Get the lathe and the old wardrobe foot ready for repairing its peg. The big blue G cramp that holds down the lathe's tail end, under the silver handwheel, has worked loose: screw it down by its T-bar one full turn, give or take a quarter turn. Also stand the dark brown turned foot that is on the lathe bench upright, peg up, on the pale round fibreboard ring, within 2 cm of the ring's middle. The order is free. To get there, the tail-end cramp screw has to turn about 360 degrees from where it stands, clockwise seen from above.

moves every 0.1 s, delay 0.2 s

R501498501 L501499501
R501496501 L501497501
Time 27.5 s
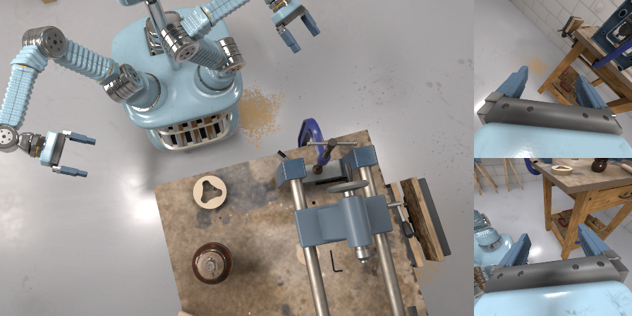C579 R392810303592534482489479403094e354801391 L557810396561534428435468431094e457801393

R500491501e500492500 L500491501e500492500
R500483501e500483500 L500484501e500484500
R501475501e500477500 L500476501e500477500
R501470501e500477499 L501471501e500477501
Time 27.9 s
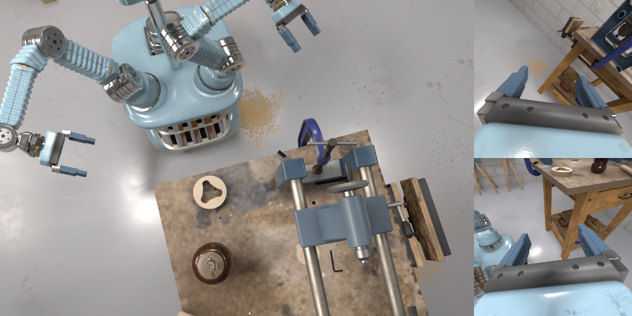C579 R392809304592534482489479403094e354800391 L557809396560534428435468431094e457801393

R501472500e500477499 L501473500e500477501
R500474500e500477499 L501475500e500477500
R501476501e500477500 L500477501e500477500
R500475501e500477500 L500476501e500477500
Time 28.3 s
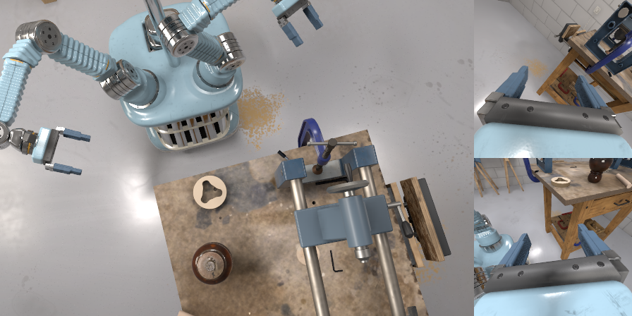C579 R392797303592534482489479403094e354791391 L557798396561534428435468431094e457791393

R501476501e500477500 L501477501e500477500
R500476501e500477500 L501477501e500477500
R501478501e500478501 L501478501e500478500
R500482501e500478501 L500482501e500478499
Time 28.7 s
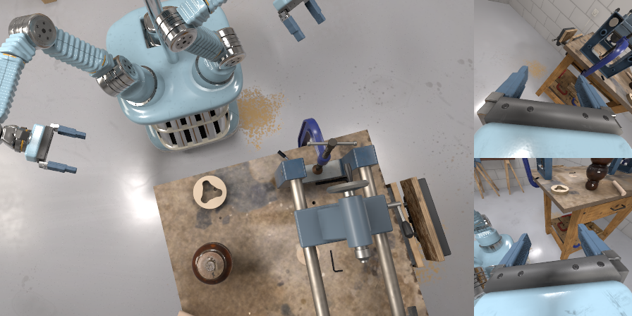C579 R392788303592534482489479403094e354782391 L557788396561534428435468431094e457782393

R501489501e500484501 L500490501e499485499
Re500494501 L501497501
hold
hold
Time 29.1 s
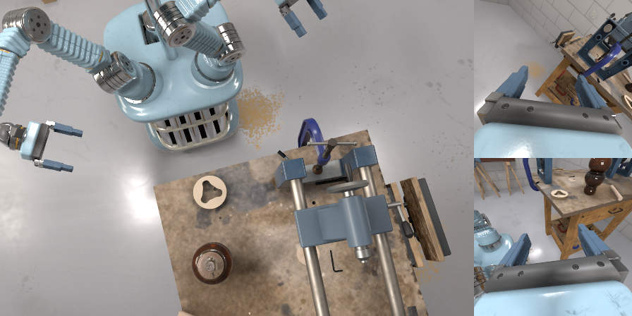C579 R392782304592534482489479403094e354774391 L557783396561534428435468431094e457774393

hold
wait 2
L502499499
L506501496501501499500e500498505
L512503492503503498500e501496511
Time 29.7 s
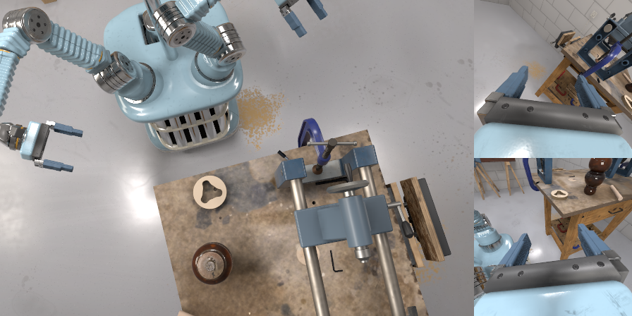C579 R392782304592534482489479403094e354774391 L557783396561534428435468431094e457774393

L517505487505504497500e502495516
L520506481507505495500e503495520
L522507473508507493500e503495524
L523508465509508491500e506494528
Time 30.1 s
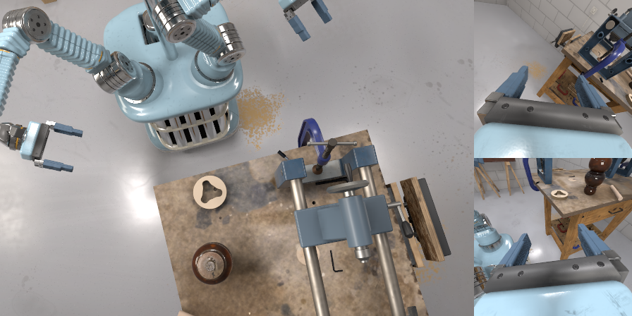C579 R392782304592534482489479403094e354774391 L560784393559535427433471432094e458773397

L522507455510510489500e508494531
L518506445511512486500e511493534
L511503434511514483500e514494536
L500498425510515480500e516495536
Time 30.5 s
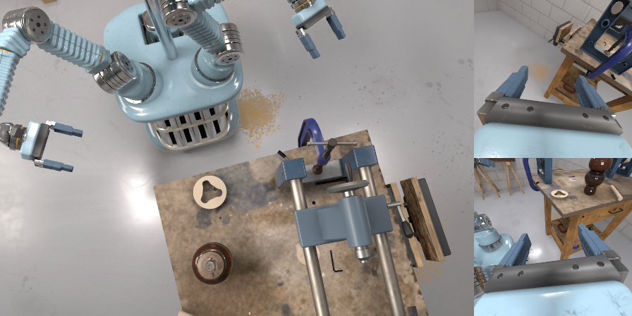C579 R392782304592534482489479403094e354774391 L570788379555538425423489438094e460770407

L486492417508516476500e519497537
L472484413505516473500e522498536
L462469421500514473500e525499535
L462448439492509475500e528500535
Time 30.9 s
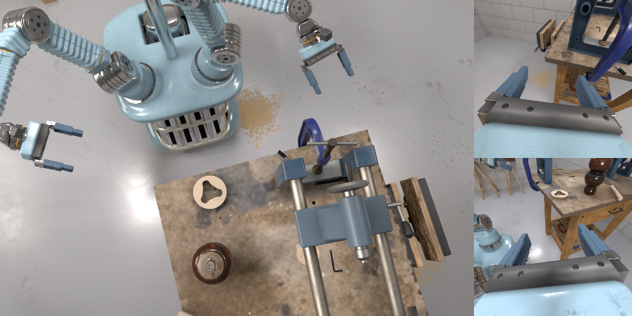C579 R392782304592534482489479403094e354774391 L571788349548535420413519455094e467768421

L474427465483502481500e530502535
L489416484477495488500
L499414503475491495500
L505426512477489501500e539504524
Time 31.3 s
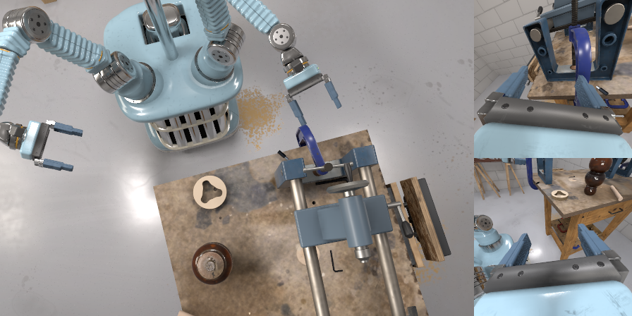C579 R392782304592534482489479403094e354774391 L559774326545517413417544466094e477768435

L506438518480489505500e544506524
L506453519484490509500e544506518
L505465518489491511500e536506510
L503477515493493513500e532505505
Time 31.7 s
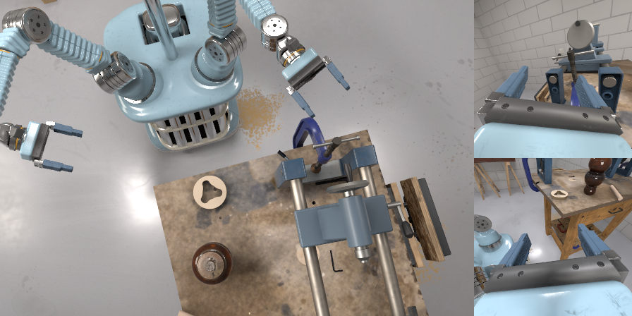C579 R392782303592534482489479403094e354773391 L558744326556488418425535444094e490770444

L501487512496495514500e529504501
L498495509499496514500e526503498
L495500506502498513500e523503496
L492504504504500513500e520502494
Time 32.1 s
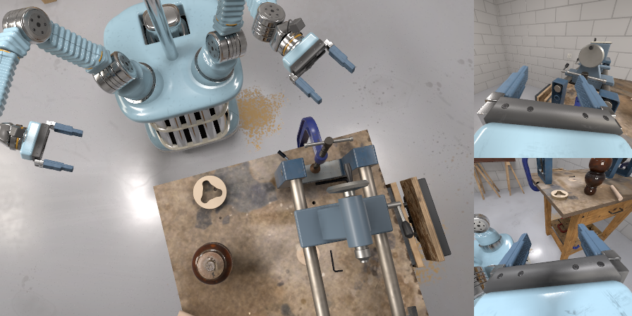C579 R392782304592534482489479403094e354774391 L559731333566487426428515432094e504772447

L489506503506501512500e517502494
L488508502506501510500e514501493
L489507501506502508500e512501494
L490506501505502506500e509501495
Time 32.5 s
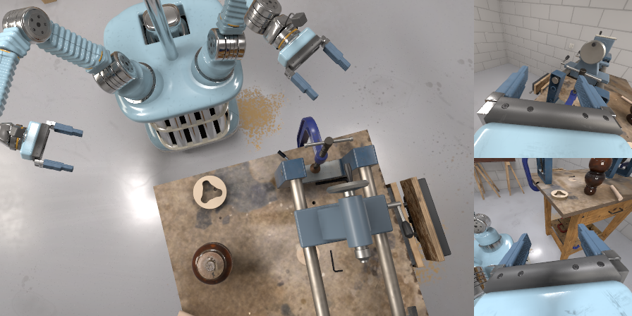C579 R392782304592534482489479403094e354774391 L557732335569502427427503431094e512773445

L492504501504502505500e506500496
L495502501503501503500e504500497
L498500501
hold
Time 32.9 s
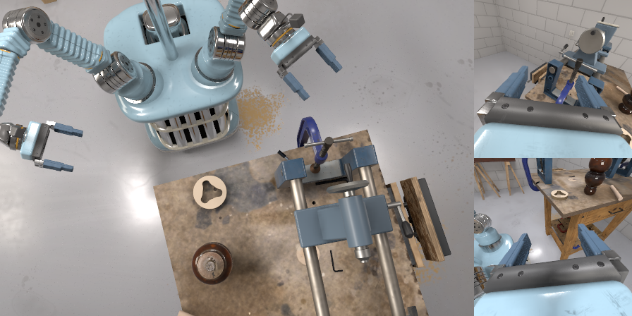C579 R392782304592534482489479403094e354774391 L552735335566515426426501433094e516773443

L500499501
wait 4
L500498502
hold
hold
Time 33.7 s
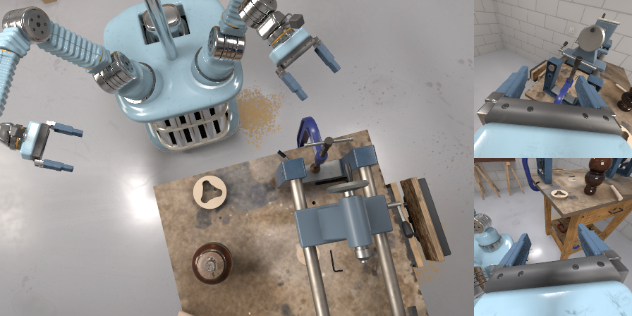C579 R392782304592534482489479403094e354773391 L551736335565517426425500434094e516773443

L500498501
hold
hold
L492499496499497500460
L482500491499494500460
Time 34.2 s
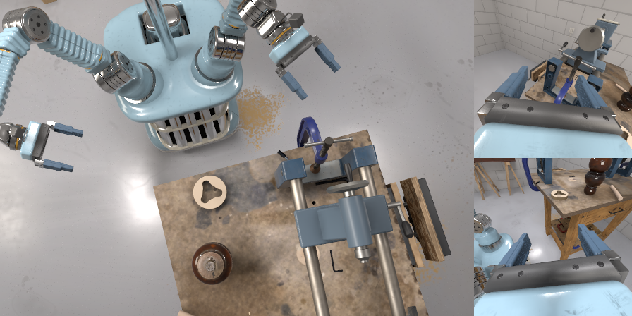C579 R392782304592534482489479403094e354773391 L551736335565517426425500434094e516773443

L471502485499491499460
L466502480499489499460
L466502472498489499460
R500499500 L472502464498490499460
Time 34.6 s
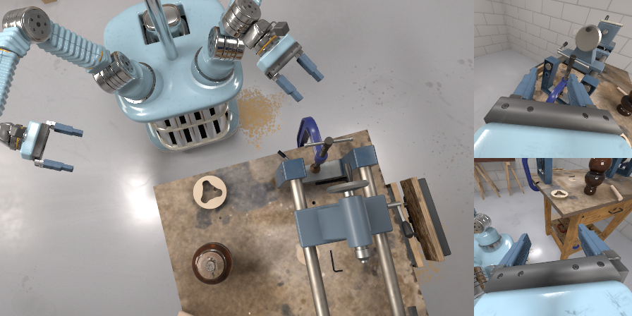C579 R392782304592534482489479403094e354773391 L545736332570516431430500429060e515771438

L482502456499494499469
L490501450500497499500
L497501449
L502501449
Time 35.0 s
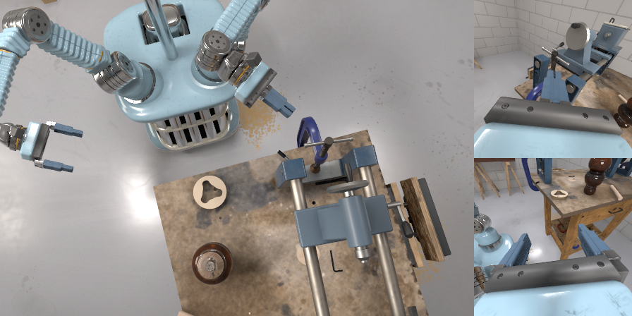C579 R392782303592534482489479403094e354773391 L533738315579514441440500420000e516767417

L511498456
L520496466
L523496485499502499500
L520499501499504500500
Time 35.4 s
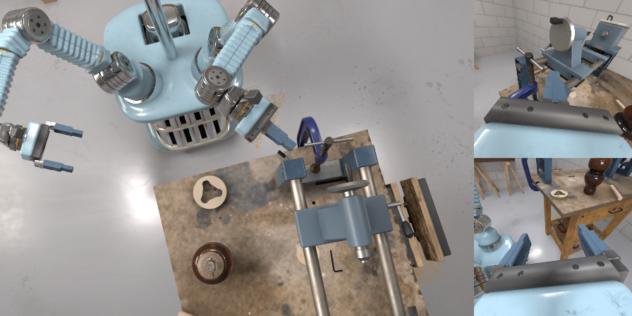C579 R392782303592534482489479403094e354773391 L534738298580515441441500419000e515769396

L514499514499507500500
L510500518500508500500
L509501520500507500500
L512501522500505500500
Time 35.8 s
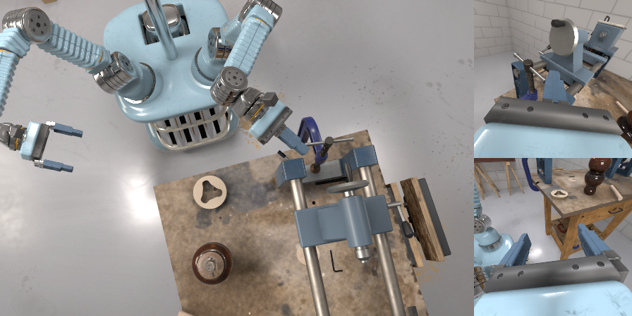C579 R392782303592534482489479403094e354773391 L542738295576514436435499424000e517769398

L516501520
L520501519500501500500
R501498501 L521501515501501500500
L522501513501501501500
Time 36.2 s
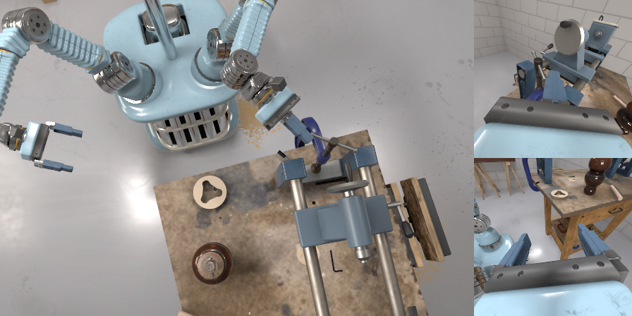C579 R392782303592534482489479403094e354773391 L544738302571513431430500428000e517768411

L524501509500501501500
L524500506500501500500
L524499503500501500500
L526499501500501500500
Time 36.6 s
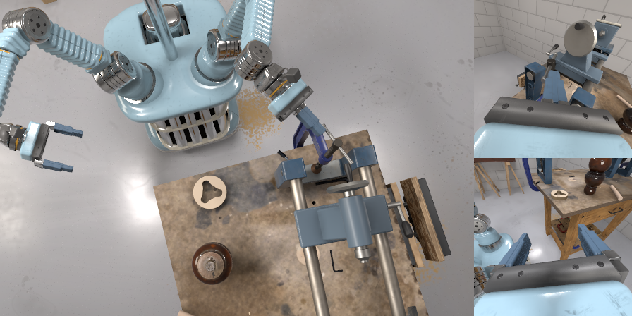C579 R392782303592534482489479403094e354773391 L552739306569514429428499430000e517768418

L526499500
L525499498500500500500
L524499495500501500500
L524499493
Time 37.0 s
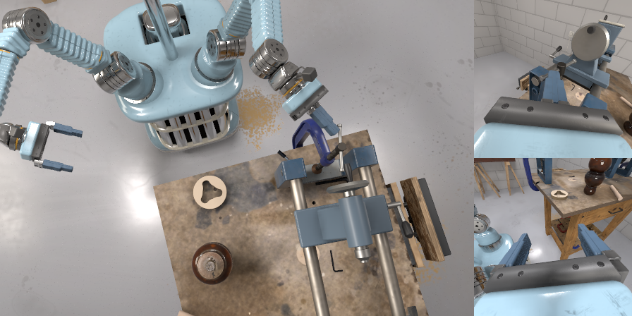C579 R392782303592534482489479403094e354773391 L560739306568514428427500432000e517768420

L523499491
L521499490
L520499487
L520499485500500499500
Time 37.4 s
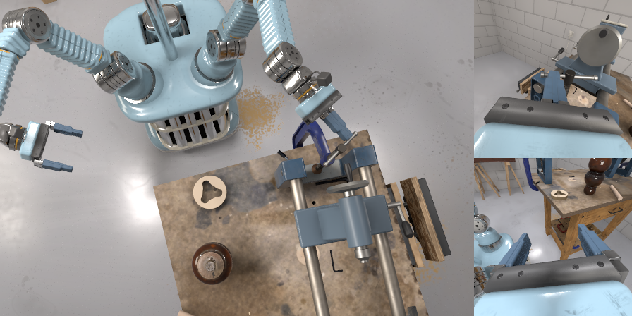C579 R392782303592534482489479403094e354773391 L567739303566514427426499433000e518768416

L516499483
L512499484
L504499494
L494501507
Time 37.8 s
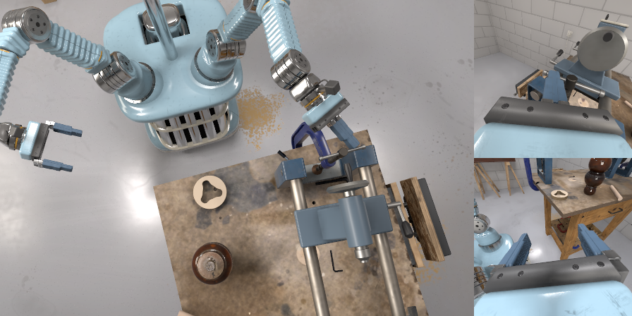C579 R392782304592534482489479403094e354773391 L571739298565514426425500434000e520769411

L480500524
L472500532
L468500536
L466498535
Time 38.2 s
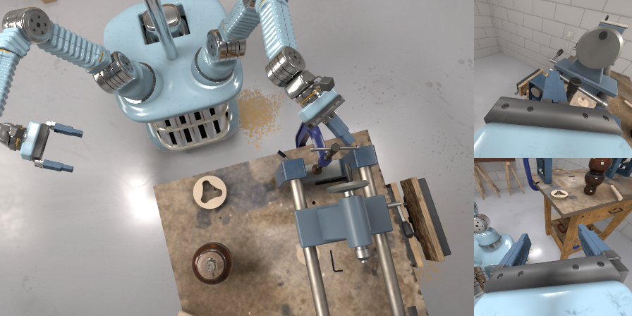C579 R392782303592534482489479403094e354773391 L567739302566514426426500433000e519768414

L461498523500497501500
L459498506500495501500
L461498486500493501500
L466497473500492500500
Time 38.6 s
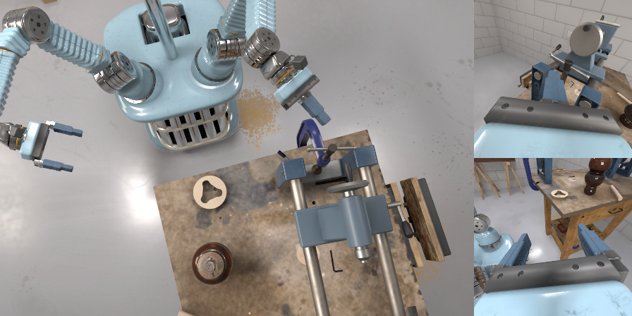C579 R392782304592534482489479403094e354773391 L552739313568513428427500432000e515768426

L470498466501491500500
L472498466500492500500
L477498473500494500500
L483498481499495500500
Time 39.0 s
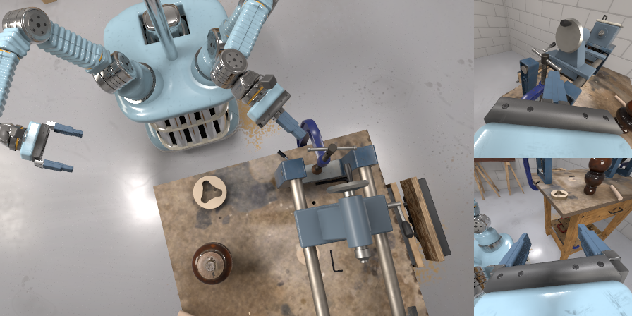C579 R392782303592534482489479403094e354773391 L539739302575514436435500424000e517768410

L491498491
hold
hold
hold
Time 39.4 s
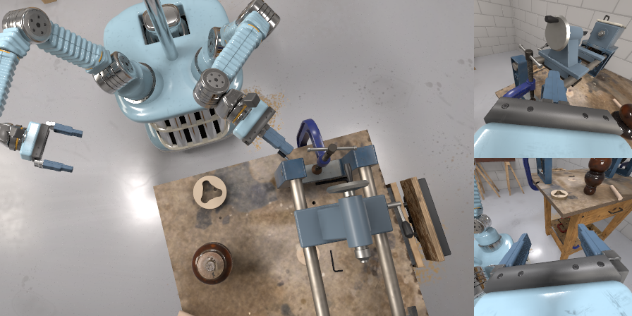C579 R392782303592534482489479403094e354773391 L533739295579514440439499420000e516769394

hold
hold
L501498501
L502498501
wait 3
L508498496
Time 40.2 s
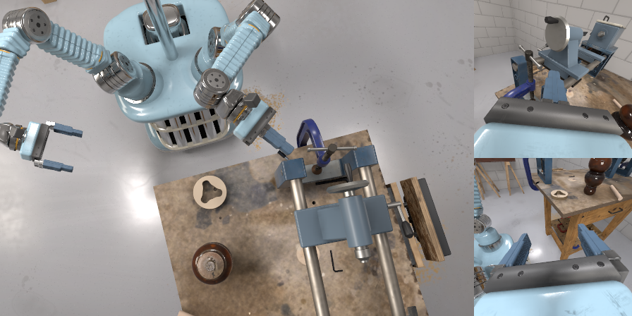C579 R392782303592534482489479403094e354773391 L533738295579514440439499420000e516770394

L517498491
L525498488500501500500
L525498491500503500500
L520498501500504500500
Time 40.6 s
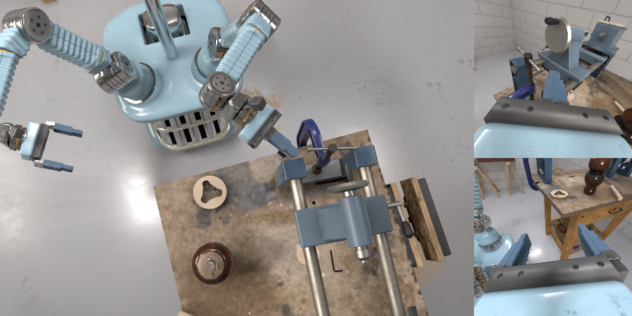C579 R392782303592534482489479403094e354773391 L536738293579514440439499420000e516770392

L512499512500505500500
L508500518500506500500
L509501520500505500500
L513500521500503500500
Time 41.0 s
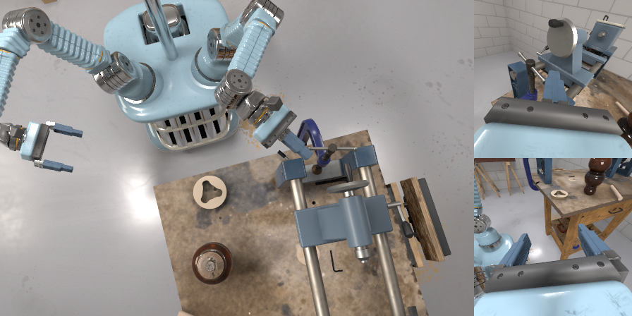C579 R392782303592534482489479403094e354773391 L543738293575514435434500425000e518770396

L517500519500502500500
L521500517500501500500
L522500515500501500500
L522501512
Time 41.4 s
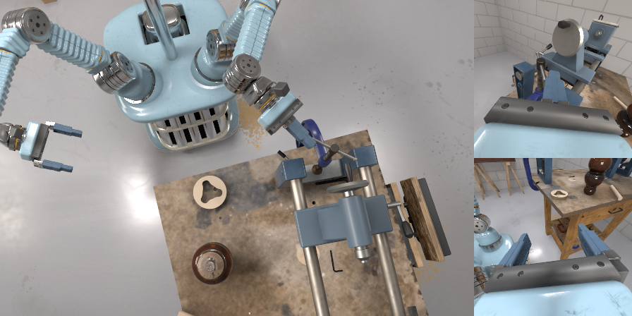C579 R392782303592534482489479403094e354773391 L546738299571514430430500429000e518768409

L522500509500501500500
L525500506500501500500
L528499503
L529499500500500500500
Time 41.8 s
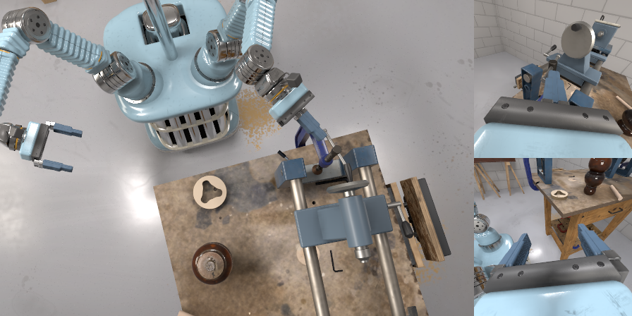C579 R392782303592534482489479403094e354773391 L552739303569514429428499430000e517768416

L524500498500501500500
L523499497
L524499495500500500500
L525499493
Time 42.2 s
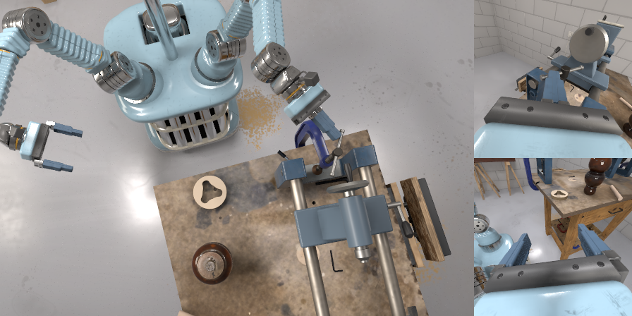C579 R392782303592534482489479403094e354773391 L561739303567514427426499432000e517768417

L527499491
L527500486500499499500
L525500483500499499500
L517501479
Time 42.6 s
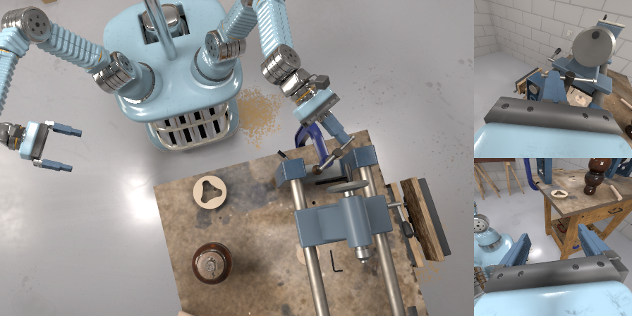C579 R391782304592534482489479403094e354773391 L565738301566515426425499434000e519768414

L511501482500499499500
R501499500 L509501486
hold
hold
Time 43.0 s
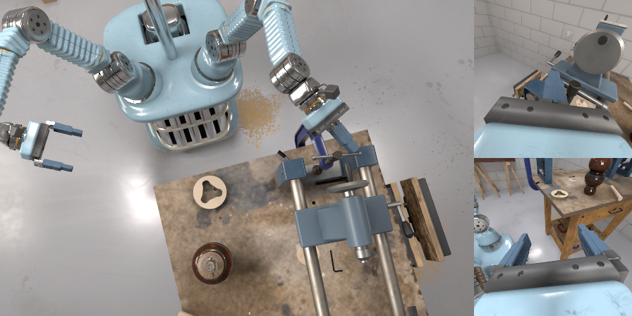C579 R392782304592534482489479403094e354773391 L570738296565514426425500434000e521769407

hold
R510496493499502499500 L500502502
R520493485498504497500 L493502511
R532489477497507495500 L482502522
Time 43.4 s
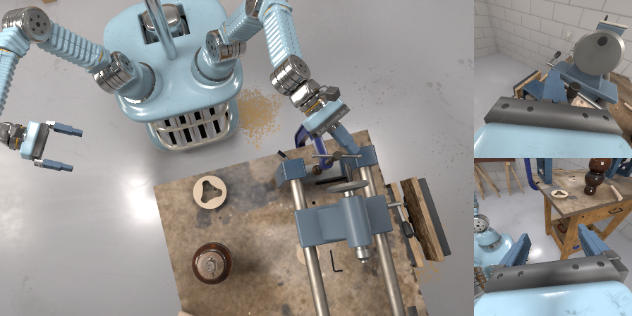C579 R392782304592534482489479403094e354773391 L570738295565514426425500434000e522770406

R538486472496509493500 L473498532
R545483469496511492500 L468497537
R548483467496512491500 L468498537500500501516
R549483466497513491500 L470499535
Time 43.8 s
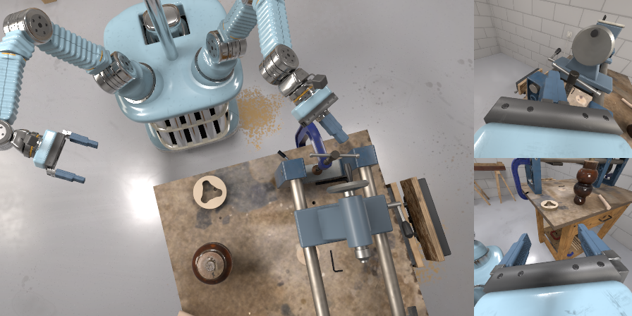C579 R405778293592526472478476405094e355773390 L563739304566513426425500433000e518768415

R549484466498513492500 L472499533500500501540e483501531
R549483467499514492500 L476500528500500500540
R549484468500514493500 L480499524500500500540
R549484469500515493500 L484498519501500501540
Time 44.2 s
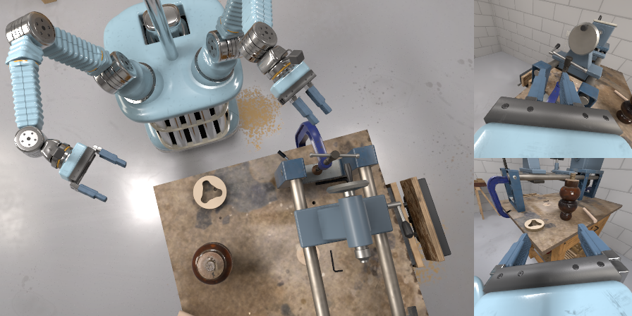C579 R425772280589515456460477411094e358771385 L551739317566513426425499433037e512768430

R549485469501515493500 L488498515501500501535
R548486470501516492500 L493498509
R547486471501516492500 L497499505
R544487474501516493500
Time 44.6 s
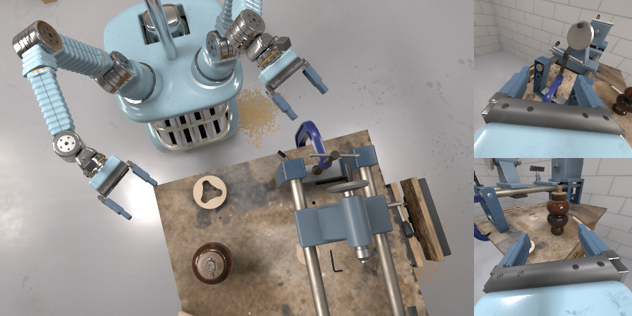C579 R444767267579508440442482421094e365769376 L545739324566514426425500434094e508769437

R541488475502515493500
R539489477502515493500e540497481 L500498501
R539490478503515493500e550496487
R536489484502513494500e550497492
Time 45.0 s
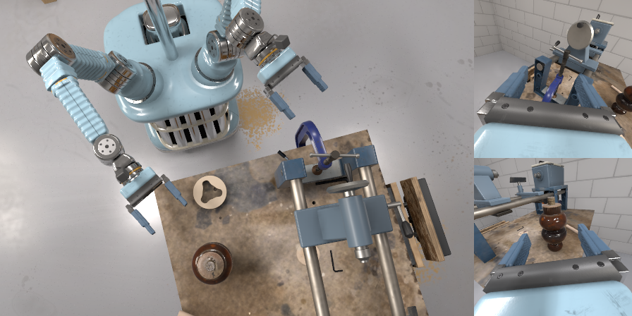C579 R461763256566503425425491434094e375768366 L544739324566514426425500434094e508769438

R526492487501511494500e540500494
R515494492501508496500e526501496
R507495497500504498500
hold
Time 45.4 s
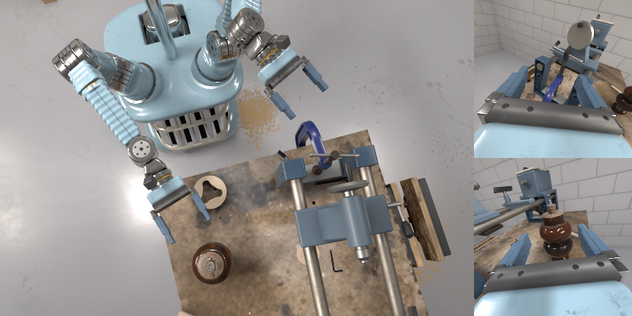C579 R474761249553501415415499447094e393767362 L545739324566514426425500434094e508769437

hold
hold
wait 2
R499498501 L498499501
R498497501 L497499500
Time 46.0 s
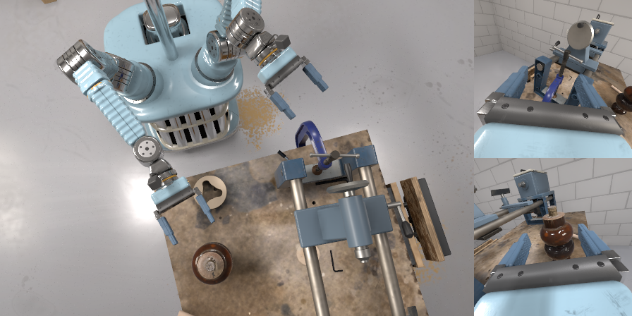C579 R475760248551500414414500449094e396768362 L544739324566514426425500434094e508769437

hold
R499497501
L499498501
hold
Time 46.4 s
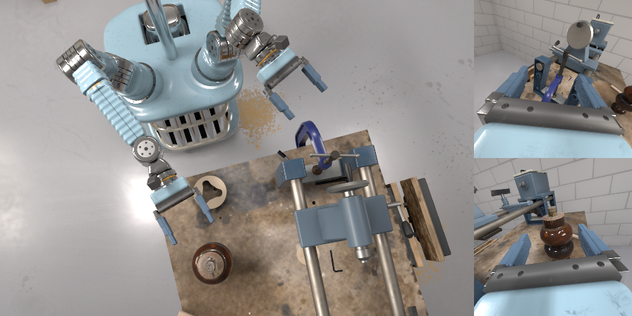C579 R475760248551500414414500449094e396768362 L544739324566514426425500433094e508769437

R499498500
R503498494
R507498487
R512499479
R514498476
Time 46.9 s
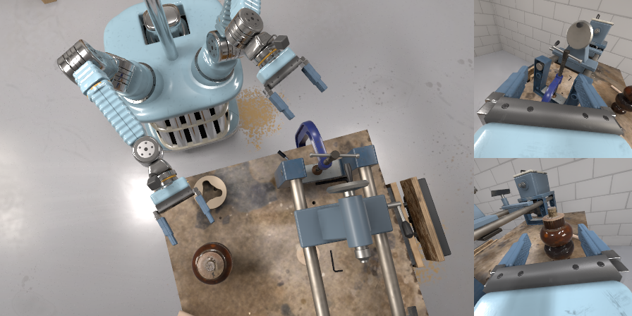C579 R475760248551500414414500449094e397768361 L544739324566514426425500434094e508769437

R516498474
R515497473
R514497472
R515497473
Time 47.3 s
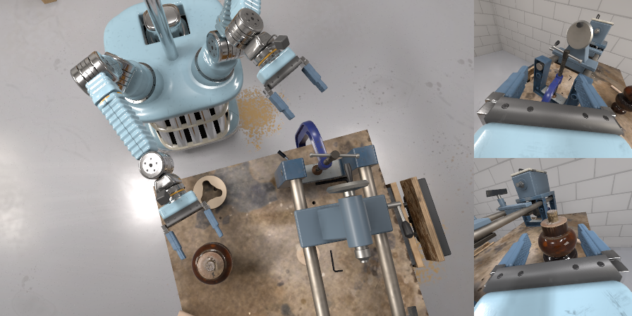C579 R482760238551500414414500449094e405772353 L544739324566514426425500434094e508769437

R513498477
R509498483
R504497491
R501498497
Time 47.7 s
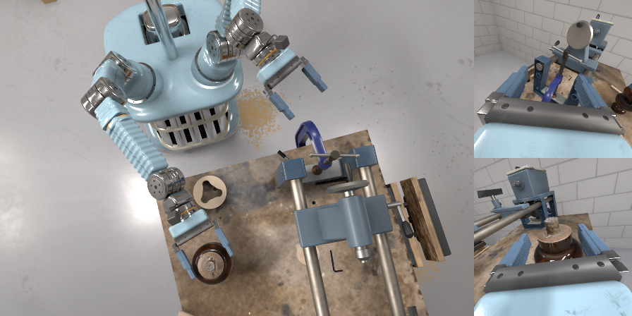C579 R488760227551501414414500449094e410780339 L544739324566514426425500434094e508769437

hold
hold
hold
hold
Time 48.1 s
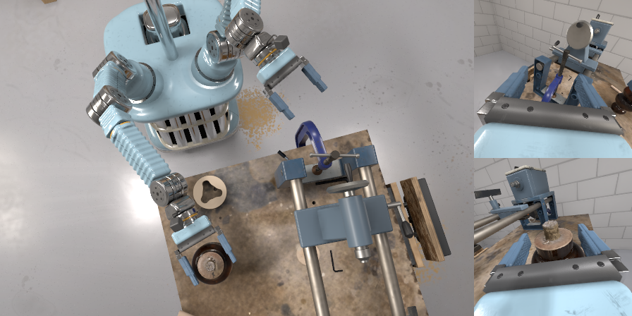C579 R489760225551500414414500449094e411783335 L544739324566514426425500434094e508769437

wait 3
R500498502500500500460
R500498502500500500460
R499498501500500500460
R499499500500500500460
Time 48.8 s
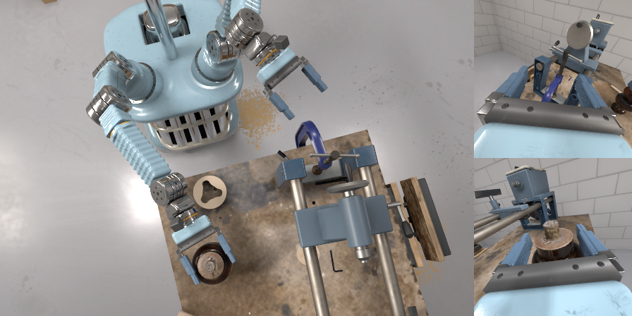C579 R489760225551500414414500449089e411783336 L544739324566514426425500434094e508769437

R499499500500500500490
R499499501500500500490
R499496501500500500490
R499490502
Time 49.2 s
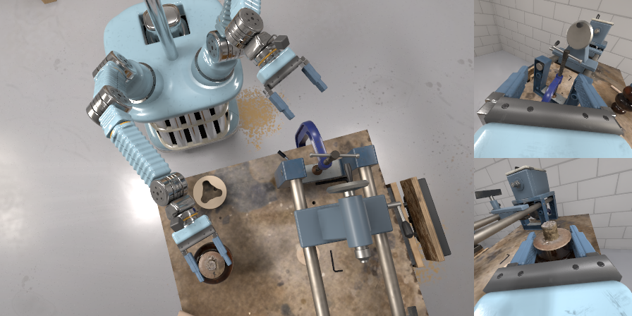C579 R489760225551500414414500449065e411783335 L544739324566514426425500434094e508769437

R499484506
R498478516
R498478526
R497481535
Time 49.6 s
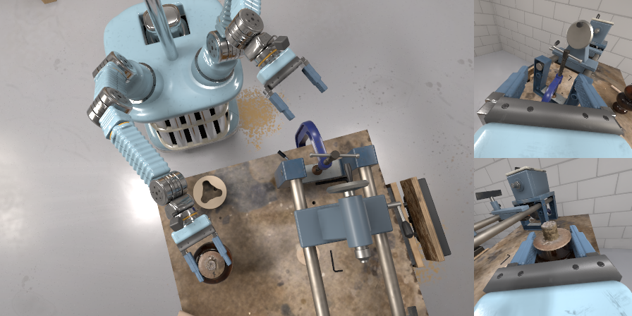C579 R489757226551501414414500449065e412784335 L544739324566514426425500434094e508769437

R496486541
R495491546e484475541
R495495550e482477543
R495497551
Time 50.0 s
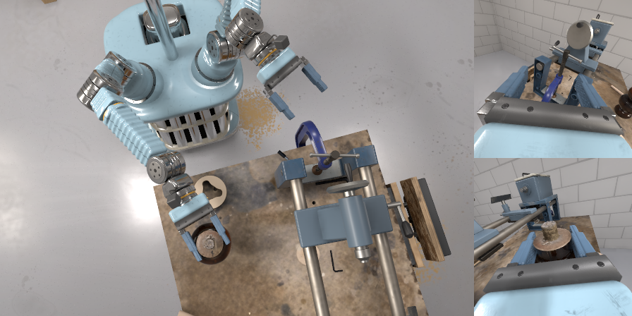C579 R488751240551501414414500449065e407776344 L544739324566514426425500434094e508769437

R496498548500499500500
R496499542
R497500537
R498501531
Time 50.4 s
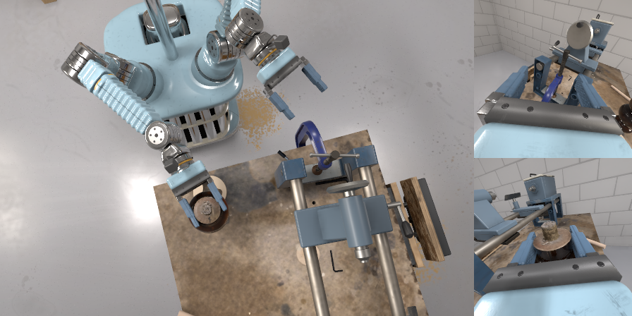C579 R486751259552501414414500448065e398768360 L544739324566514426425500434094e508769437

R499501525
R499501519
R498500513
hold
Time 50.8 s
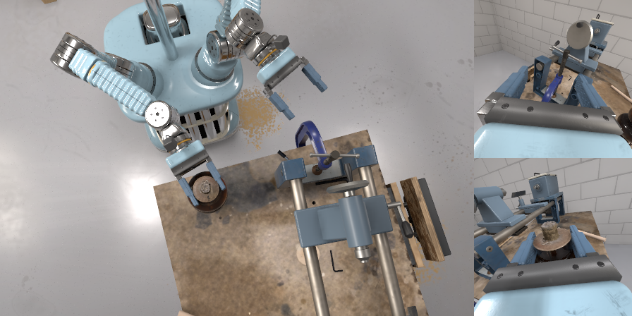C579 R485752271552501414414500448064e391766366 L544739324566514426425500434094e508769437

hold
hold
hold
hold
R498498501500500499500
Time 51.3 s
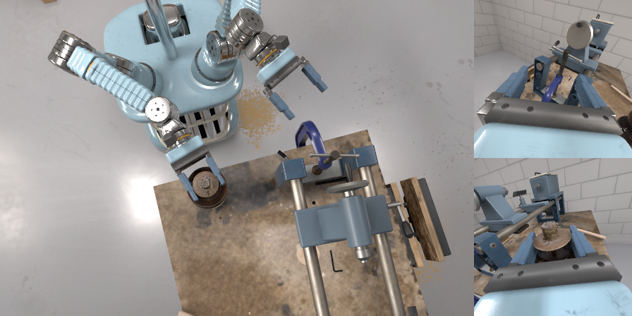C579 R485753273552501414414500448064e390766368 L544739324566514426425500434094e508769437

R498499500501500498500
R497501500501500498500
R498502501
R499503501
R500503501
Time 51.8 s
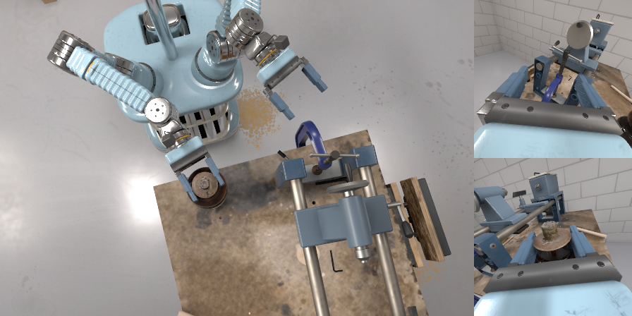C579 R485754272552501414414502448064e389766368 L544739324566514426425500434094e508769437

R500502501
R499502501
R499504501
R499498500500500500500
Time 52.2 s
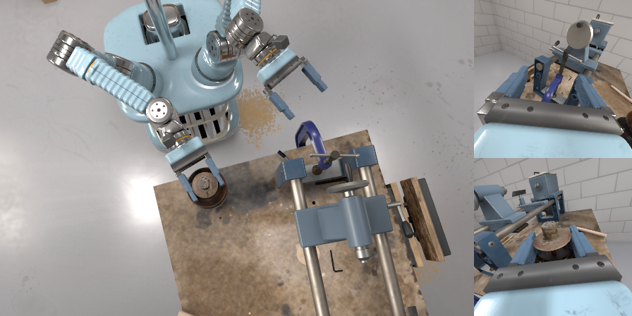C579 R485755273552501414414502448064e389766368 L544739324566514426425500434094e508769437

hold
hold
hold
hold
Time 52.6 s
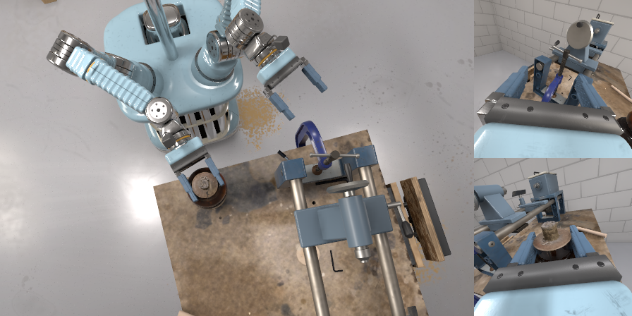C579 R485755273552501414415502448064e389766368 L544739324566514426425500434094e508769437

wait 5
R499498501500500500530
hold
hold
hold
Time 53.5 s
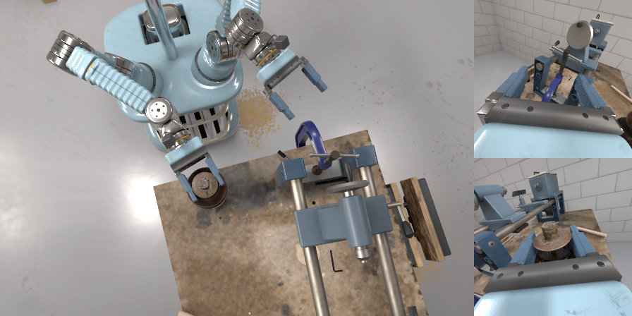C579 R484755273552501414414502448073e389766368 L544739324566514426425500434094e508769437

hold
R495499508
R489498518
R481495531
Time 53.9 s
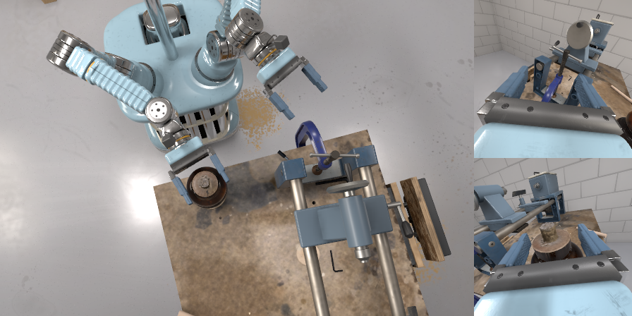C579 R484755273552501414414502448094e389766368 L544739324566514426425500434094e508769437

R476493540
R474492545
R473492545
R478493537
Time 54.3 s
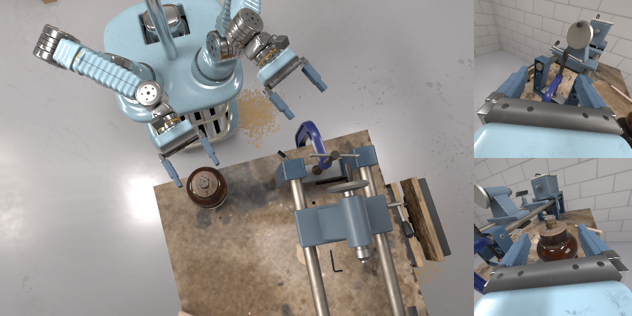C579 R477754285552500415415502448094e379766372 L544739324566514426425500434094e508769437

R483494527
R491496515
hold
hold
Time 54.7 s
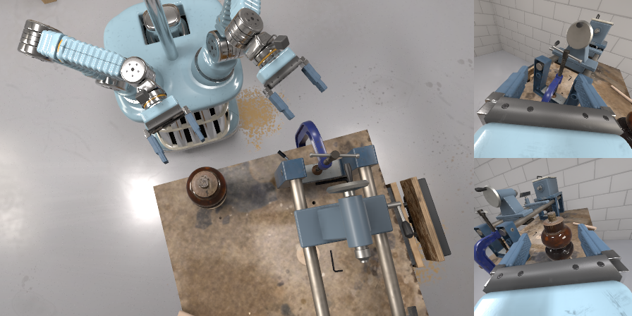C579 R469752299552500415415502448094e367769378 L544739324566514426425500434094e508769437

hold
hold
hold
hold
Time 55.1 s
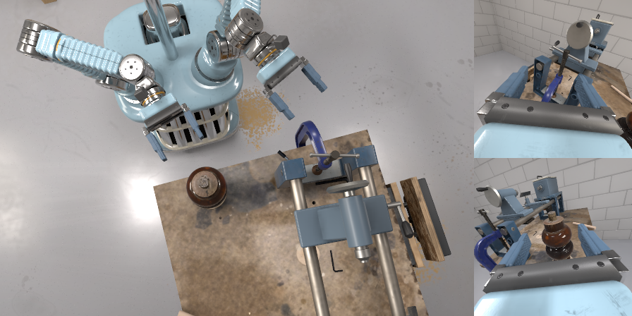C579 R468751299552501414414502448094e366769378 L544739324566514426425500434094e508769437

hold
hold
hold
hold
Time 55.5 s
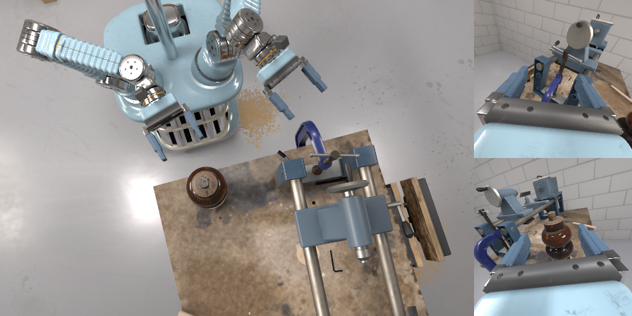C579 R468751299552501414414502448094e366769378 L544739324566514426425500434094e508769437

done
